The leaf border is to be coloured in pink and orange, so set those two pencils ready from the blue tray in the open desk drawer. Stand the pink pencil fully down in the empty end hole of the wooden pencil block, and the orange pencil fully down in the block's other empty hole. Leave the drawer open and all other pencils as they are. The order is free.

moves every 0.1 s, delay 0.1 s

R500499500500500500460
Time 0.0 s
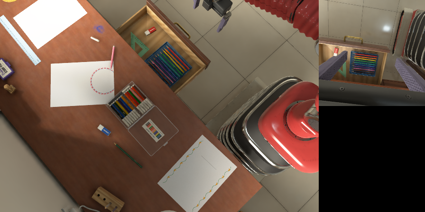C580 R551772386499600501568501426128

R498499499500498500460
R496499497501494501460
R493500495501490501460
R491500493501485501460
R487502491502480501460
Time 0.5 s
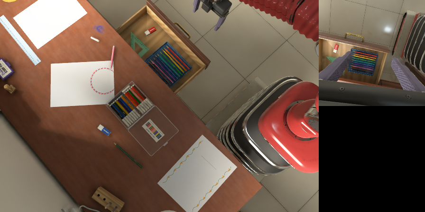C580 R549773385498600502575502433102

R484504488502475502460
R480510485502470501460
R478516484502466500460
R474525481502461500460
R473533479501458499460
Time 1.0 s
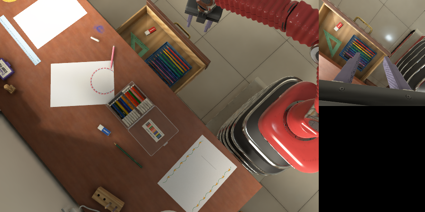C580 R539778378496600504598505479057

R474540479500458499460
R475544480499461498467
R479544483499466498500
R481543485499470498500
R485537488499475499500
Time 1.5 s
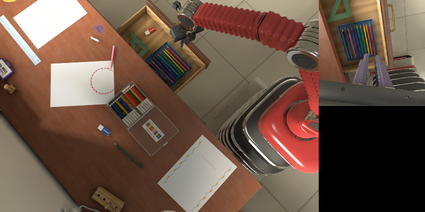C580 R527800367498600502589501545012

R488532490499480499500
R491524492499486500500
R494518494499490500500
R496510497500494500500
hold
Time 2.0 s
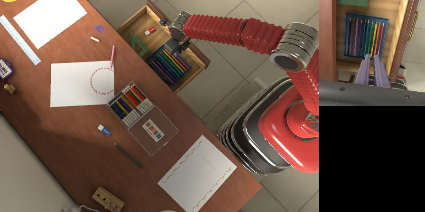C580 R522814363500600500573500569011

hold
hold
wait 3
R501498500
hold
hold
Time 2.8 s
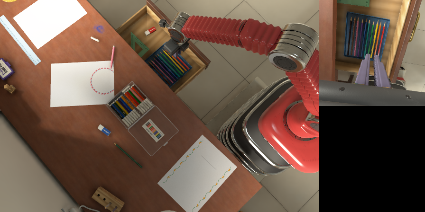C580 R522814363500600500572500569011

R500500501
R500506502499503501500
R500514503497506502500
R500525504495510503500
R499534505494512505500
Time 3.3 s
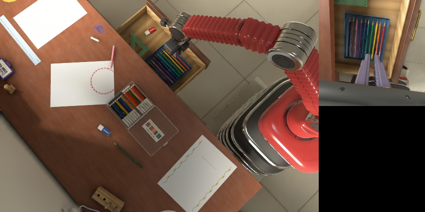C580 R522818364498600498576503565011

R499541506493515506500
R500545508493517506500
R500544507494515505500
R500539505495511504500
R499530503497506503500
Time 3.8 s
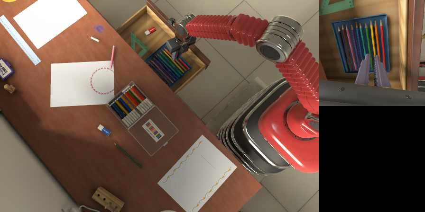C580 R521840367488599488589516543011

R500521502
R500510500
hold
hold
hold
R500500500
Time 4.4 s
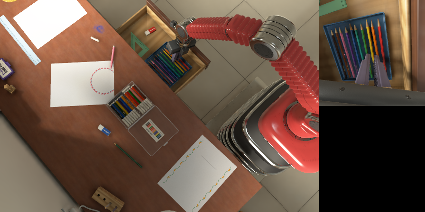C580 R521847368486598486590519539011

R501502500
R501504501
R502505501
R501505500
R501505500
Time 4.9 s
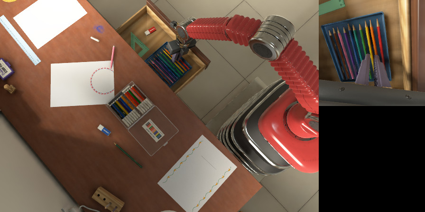C580 R522849368486598486590519539011

R501505500
R502505501
R502505500
R501505500
R500505500
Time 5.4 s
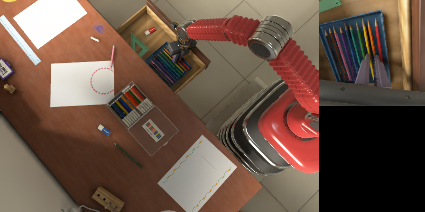C580 R522852368486598486590519540011

R500505500
R500499500
hold
hold
hold
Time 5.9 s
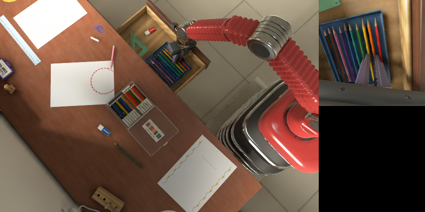C580 R522853368486598486590519540011

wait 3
R501498501
R503498502
R504499504
R503499503
R503500503500499500500
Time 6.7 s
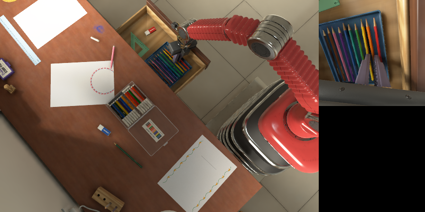C580 R523853369486598486590519540011

R502499503503494498500
R501499503506489496500
R500498502507486495500
R500498502507485494500
R500498502507485494500
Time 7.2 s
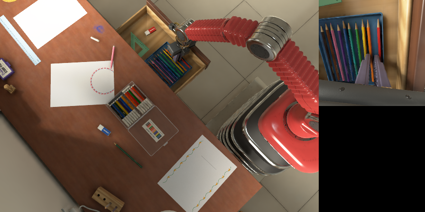C580 R524853370491599491585512552011

R500499502507486494500
R501499502509490492500
R500498502510495489500
R499498502511498488500
R500498503511500488500
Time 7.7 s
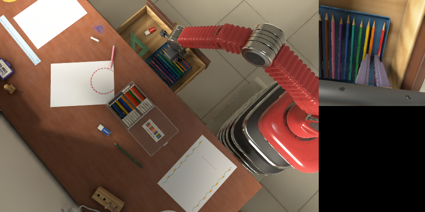C580 R524853371505600505573493568011

R500498502508500492500
hold
hold
hold
R500500500
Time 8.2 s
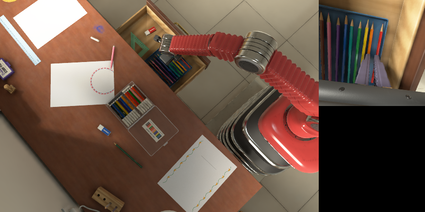C580 R524852372517597515571477567011

R500502500
R500504500
R500505500
R500499500
hold
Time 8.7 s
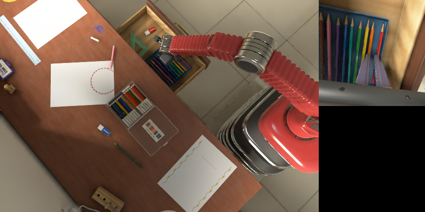C580 R524853372516597515571478567010

hold
hold
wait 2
R500499499
R499498499
R497498497
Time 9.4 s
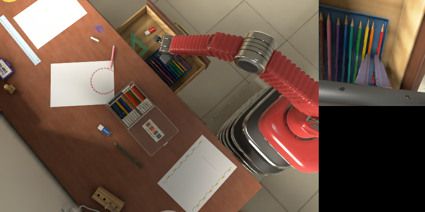C580 R524853371516597515571478567011

R496499496
R496500496
R497500498499500501500
R500499499496500505500
R502499500492500509500
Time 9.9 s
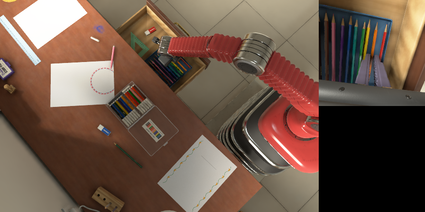C580 R522853370516598515571478567011

R503498500489500511500
R502498500489500511500
R502498500493501507500
hold
R500499500500500501500
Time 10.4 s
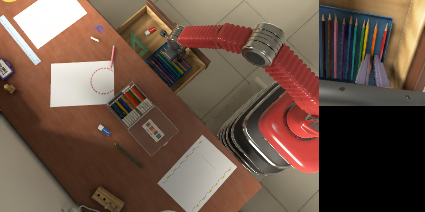C580 R523853370501600500573499568011

hold
hold
hold
R500500500
R500501499
R500502499
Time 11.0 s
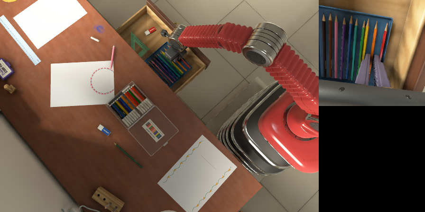C580 R523853370500600500573500568011

R500503499
R500504500
R500504500
R500502500
hold
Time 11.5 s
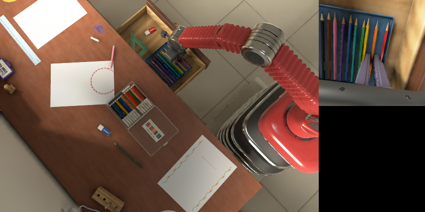C580 R523855370500600500573500568011

hold
R500499500500500500489
hold
hold
hold
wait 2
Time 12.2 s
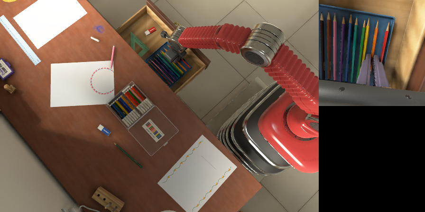C580 R523855370500600500573500568007

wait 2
R500489500
R500477500
R500461500
R500452500
R500441500
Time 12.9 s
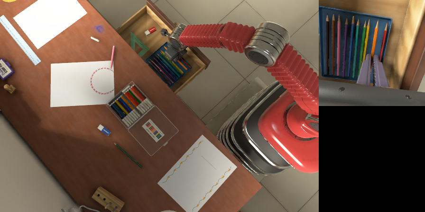C580 R523847370500600501573500568007

R500436500
R498432497500499500500
R494435493502497501500
R485442481507493503500
R477453469511489506500
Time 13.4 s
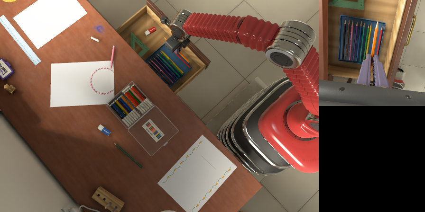C580 R522815368498600502572500569007

R468468458513486509500
R464480453514484512500
R460487448513482515500
R459487446511481516500
R459489445509481517500
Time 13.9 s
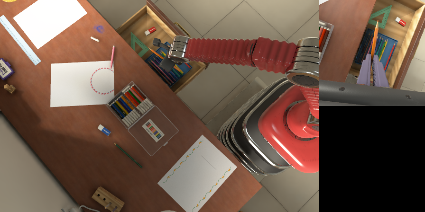C580 R506800347478595521553493584007

R459490445507481518500
R459490443504480518500
R460490442502480518500
R459490442500481518500
R460492441499481518500
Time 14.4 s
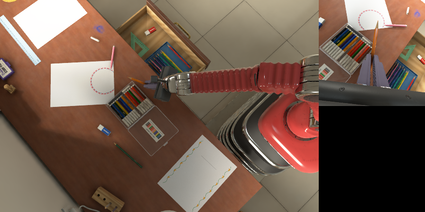C580 R486795318445581518524494597007

R460493440497481517500
R462494440495481517500
R463494439493480516500
R463494439492479516500
R463494438491479516500
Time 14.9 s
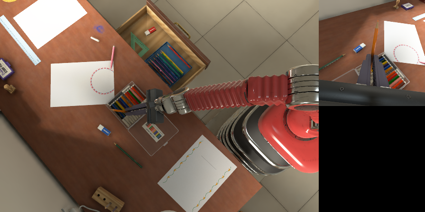C580 R466791287422562492492502600007

R463494439490479516500
R463494439489478516500
R464495439489477516500
R466495441489477515500
R468496444489477515500
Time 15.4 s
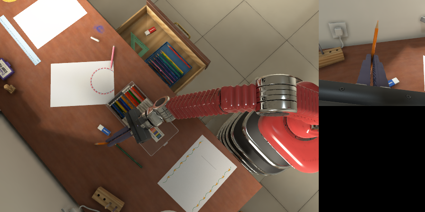C580 R448789255419536453454511588007

R471496449490478516500
R475497454491480516500
R479497463493483515500
R483498473495487513500
R489498483497491510500
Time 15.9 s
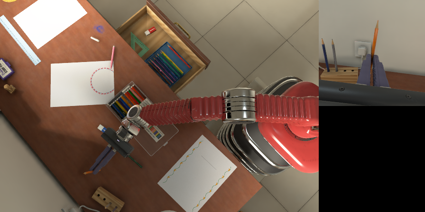C580 R436787228438509422423507563007

R494499489498494507500
hold
R499499499
hold
hold
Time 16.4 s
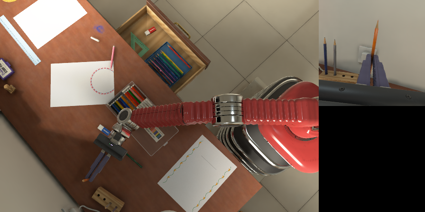C580 R433787222445500416416500555007

R505499494
R511500487
R518500478
R522500473
R523500470500499500500
R522501469
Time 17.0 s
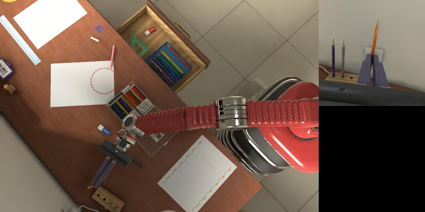C580 R439788215445500417417500555007

R515502472
R507503474
R500505481
R497506488
R497504495
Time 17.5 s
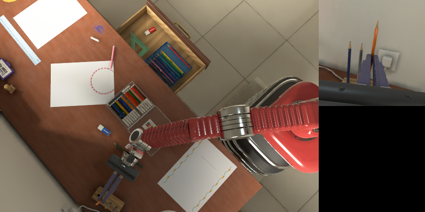C580 R445789201445500416416500555007

hold
hold
hold
R500500501
R499501500
R499503500
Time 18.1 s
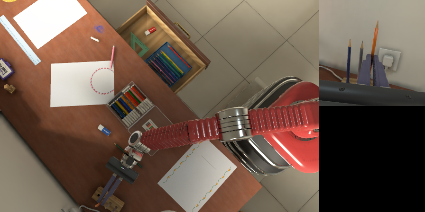C580 R444791200445500416416500555007

R499504500
R500504501
R500499500
hold
hold
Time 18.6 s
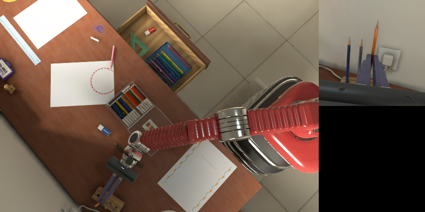C580 R444792200446499416416501554007

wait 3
R500498501
R500497501
R500496501
R501497501
R501498502
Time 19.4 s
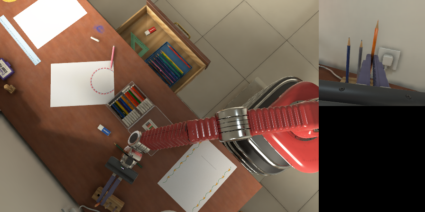C580 R444791200445500416416500555007

R501500502
R501502501
R500505500
R500504500
R500502500
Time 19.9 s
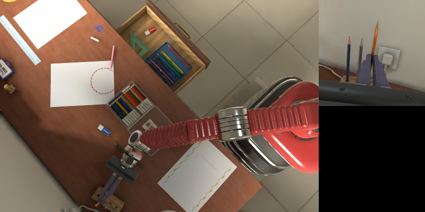C580 R444793200445500416416500555007

hold
hold
hold
R501507500
R501515500
R500521500
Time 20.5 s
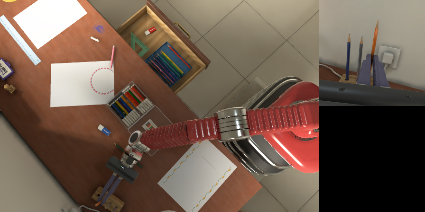C580 R444794200445500416416500555007

R500520500
R500515501
R501509501
R501503500
R501501500
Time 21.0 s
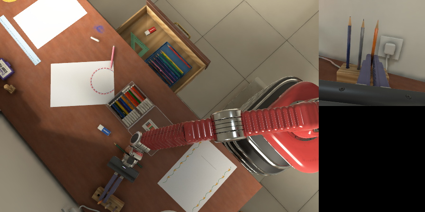C580 R444803200445500416416500555007

hold
hold
R500500500500500500510
hold
hold
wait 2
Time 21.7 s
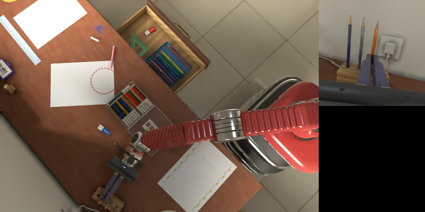C580 R444804200445500416416500555009

hold
hold
hold
hold
hold
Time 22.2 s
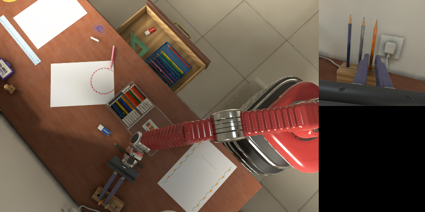C580 R444804200445500416416500555017

hold
hold
R506496508
R512492518
R518488530501501499500
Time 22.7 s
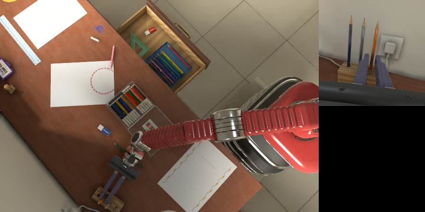C580 R445803202445500416416500555017

R521487538502503497500
R522489544503508493500
R521492548505513489500
R518495550508517486500
R516497552509520484494
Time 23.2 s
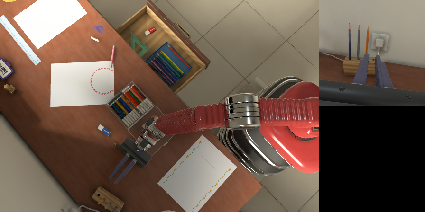C580 R455799223435511425425506566017

R516499554510522483500
R518499557510523483500
R519500560510523483500
R520500562509523483500
R522500563508523483500
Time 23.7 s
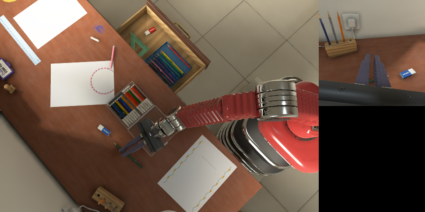C580 R463799252419541458458510590011

R523500564507524482500
R524501565505524481500
R525501565504524481500
R526501566502524481500
R526501564500524481500
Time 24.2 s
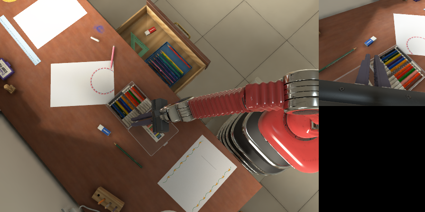C580 R475800284426567494499508600011

R526501563497524481500
R526501561494523481500
R526501559492523482500
R527502558491523483500
R526503555489522483500
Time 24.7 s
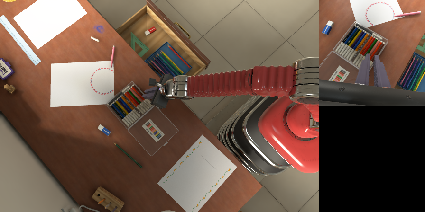C580 R488801314453587511541510591011

R526503554486521484500
R525504551484520485500
R524507550483520487500
R521518545483518489500
R518531539484515491500
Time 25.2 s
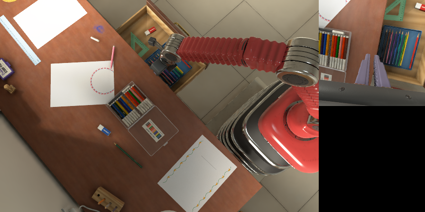C580 R500805341479598499573517567011

R513545526488510494500
R507555515494505497500
R503560506498502499500
R501561501
R500556500
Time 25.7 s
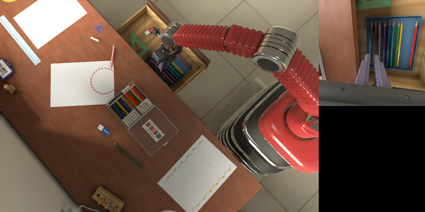C580 R505831351486598486582520554011

R500549500
R500535500
R500523500
R500511501
hold
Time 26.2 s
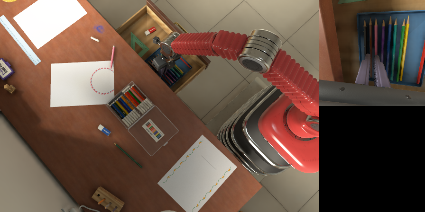C580 R505851351486598486582519554011

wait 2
R500499500
R500501500500501500500
R501503501
R501504501500501500500
R501504501
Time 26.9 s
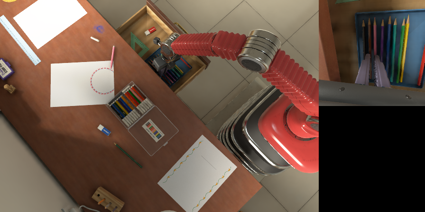C580 R505852351486598486582519553011

R500505500
R500505500
R500499500
hold
hold
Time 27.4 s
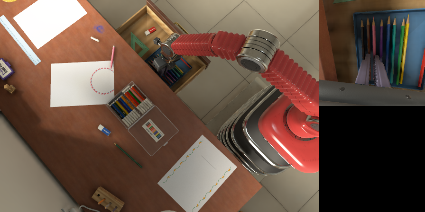C580 R505853351486598487583519553011

hold
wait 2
R501499500
R502498501
R503499502
R503499503
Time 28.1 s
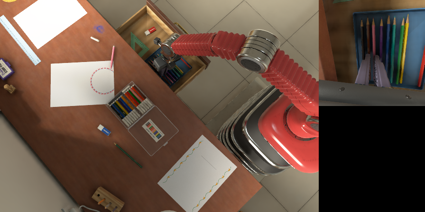C580 R506853351485598487582519553011

R503499503
R503499503
R502499503503496497500
R500499503507492494500
R498498503509490492500
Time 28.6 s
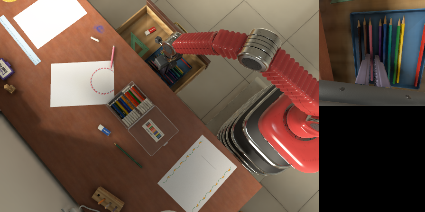C580 R507853353487598488582518555011

R499498504509490491500
R499498504509492491500
R499498503509495490500
R500498502510497489500
R500498502510499489500
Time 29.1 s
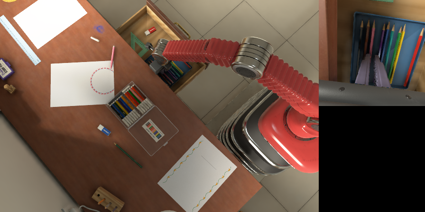C580 R506853355503600502574496567011

R500498502507500493500
hold
hold
hold
R500500500
R500502500
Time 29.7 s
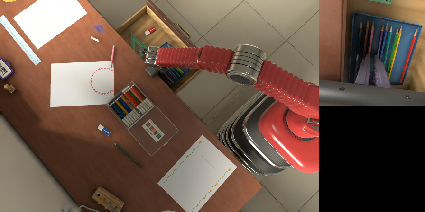C580 R506852355513598512572482567011

R500505500
R500505500
R500499500
hold
hold
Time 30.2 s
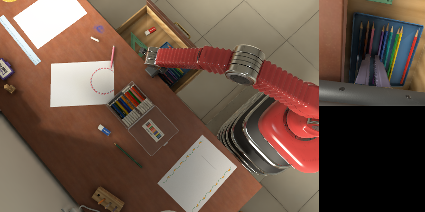C580 R506853355513598512572483567011

hold
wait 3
R499498499
R498498498
R496499496
R496500496
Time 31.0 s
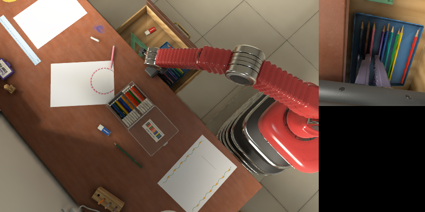C580 R506853355513598512572483567011

R497499497500500501500
R499499499497500504500
R501498500494500507500
R503498501492500509500
R502498501492500509500
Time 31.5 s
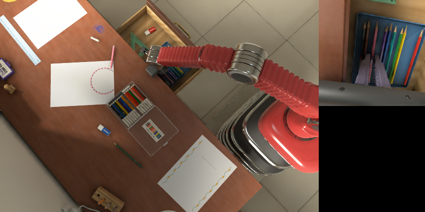C580 R505853354507600507573491568011

R502498501495500506500
hold
R500499499
hold
hold
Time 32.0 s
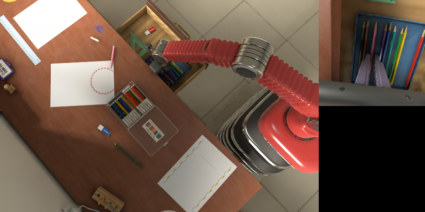C580 R505853354500600501573500568011

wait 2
R500500499499500500500
R499502499
R499504499
R500504500
R500504500
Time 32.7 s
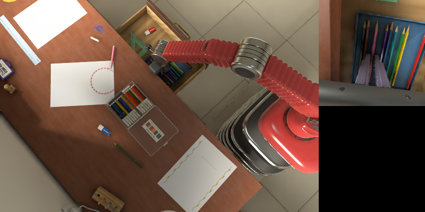C580 R505854353500600500573500568011

R500503500
R500501500
hold
hold
R500499500500500500489
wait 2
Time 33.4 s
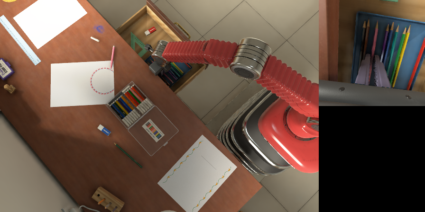C580 R505855353500600500573500568011

hold
hold
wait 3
R501489500
R501477500
R500462501
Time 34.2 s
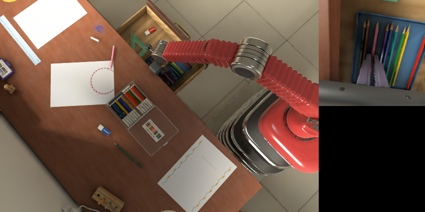C580 R505853353500600500573500568007

R500452500
R499440500
R499435499
R498433497501499500500
R495435493503497501500
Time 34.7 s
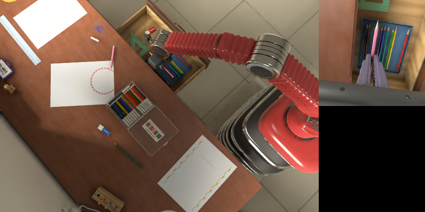C580 R505826353499600500573500568007

R487442482507493505500
R479452470511489509500
R471466460514485512500
R467478454514483515500
R465486450512481517500
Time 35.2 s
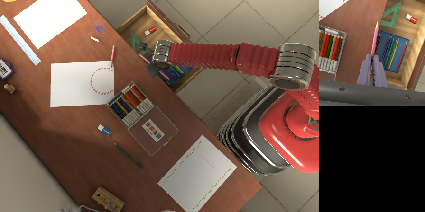C580 R495802340484597516560497580007

R464487448510480519500
R463488446508480519500
R463489444506480520500
R463489443504479520500
R463490441501478520500
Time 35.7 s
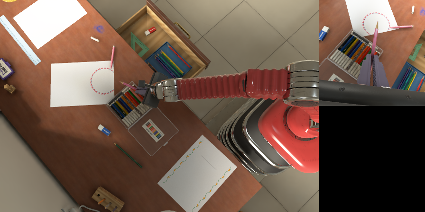C580 R477796312448583518531498595007

R462490440499478520500
R463491439497478520500
R464493438495478520500
R466493436493477519500
R466494439492477518500
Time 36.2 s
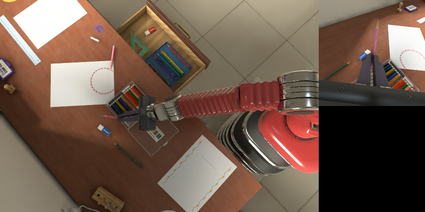C580 R459791280421561491493505600007

R468494440492477517500
R469494441491477517500
R470494442490477517500
R472495445489477516500
R474496449490477516500
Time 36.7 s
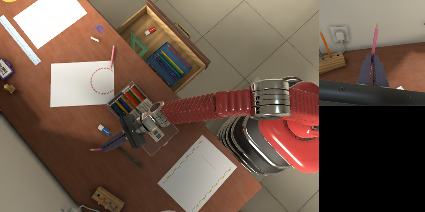C580 R444788249419533451452511587007

R477496454491478516500
R480497459492479516500
R484497467494483515500
R487498475495487513500
R492498484497491510500
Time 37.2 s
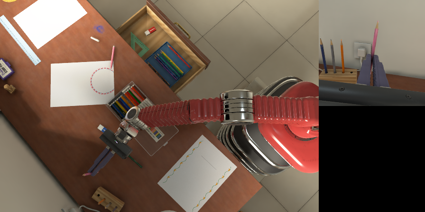C580 R434787227437507423423505563007

R496500490498494506500
R498499496499497503500
R499499499
hold
hold
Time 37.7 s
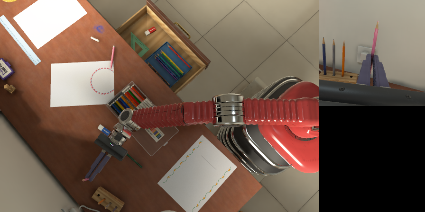C580 R433787223443500418418500557007

R505500493
R510500484
R515500474
R516501470
R512502468
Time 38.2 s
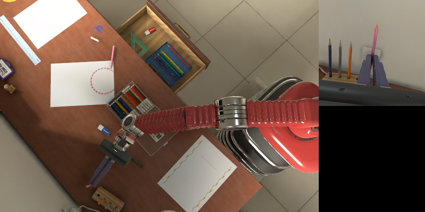C580 R437788216443500418418500557007

R506503472
R500505479
R496506487
hold
R499500498
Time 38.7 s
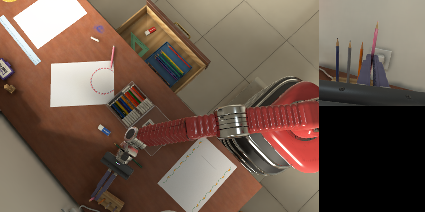C580 R438790204443500418418500557007

hold
R500499500
R500499501
R499500501
R499502500
R499504500
R500504500
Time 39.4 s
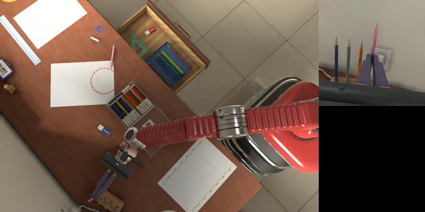C580 R438791204443500418418500557007

R500504501
R501503500
R501502500
hold
hold
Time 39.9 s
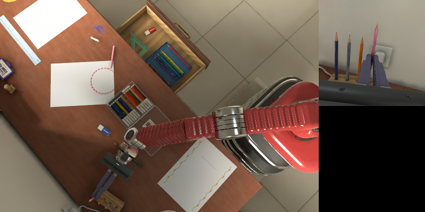C580 R438794204443500418418500557007

hold
R500507501
R500515501
R500521500
R500519500
R500515500
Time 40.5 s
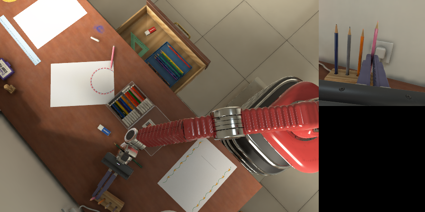C580 R438799204443500418418500557007

R501509501
R501504500
hold
R500501500
hold
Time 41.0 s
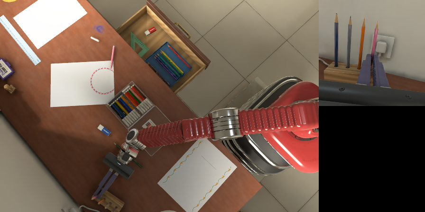C580 R438804204443500418418500557007

R500499500
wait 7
R500499500500500500510
hold
hold
hold
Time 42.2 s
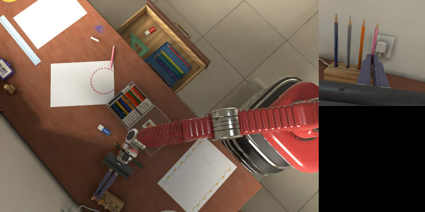C580 R438804204443500418418500557010

hold
hold
hold
R506497507
R511497515
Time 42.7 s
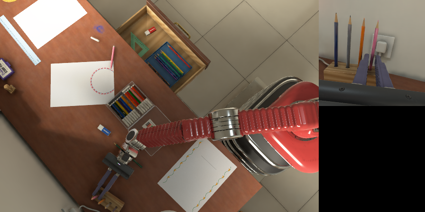C580 R438804204443500418418500557017

R517493525
R521490529
R523481533
R524476532500499500540
R522473531500499500540
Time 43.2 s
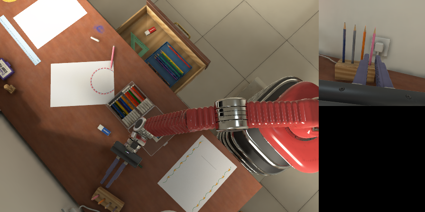C580 R447799218442500418418500558017

R520476526500499500540
R515481520500500500540
R510486513500500500540
R505492507500499500535
hold
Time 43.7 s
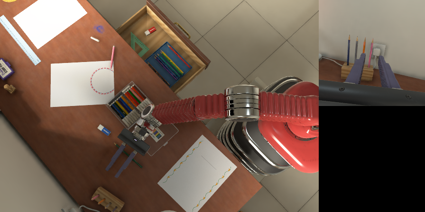C580 R455789229442500418418500558039

hold
hold
hold
hold
hold
hold
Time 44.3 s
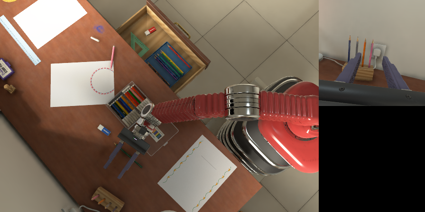C580 R455789229443500418418500557059

hold
hold
hold
hold
hold
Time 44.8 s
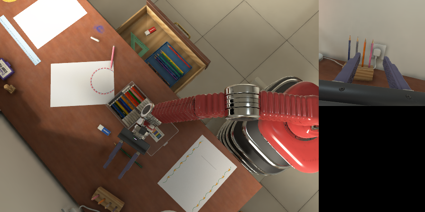C580 R455789229443500418418500557061

hold
hold
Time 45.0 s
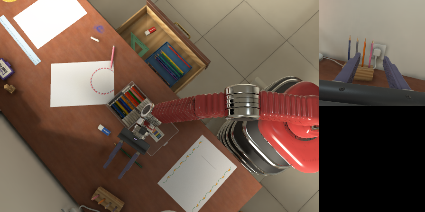C580 R455789229443500418418500557061

hold
hold
hold
hold
hold
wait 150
done
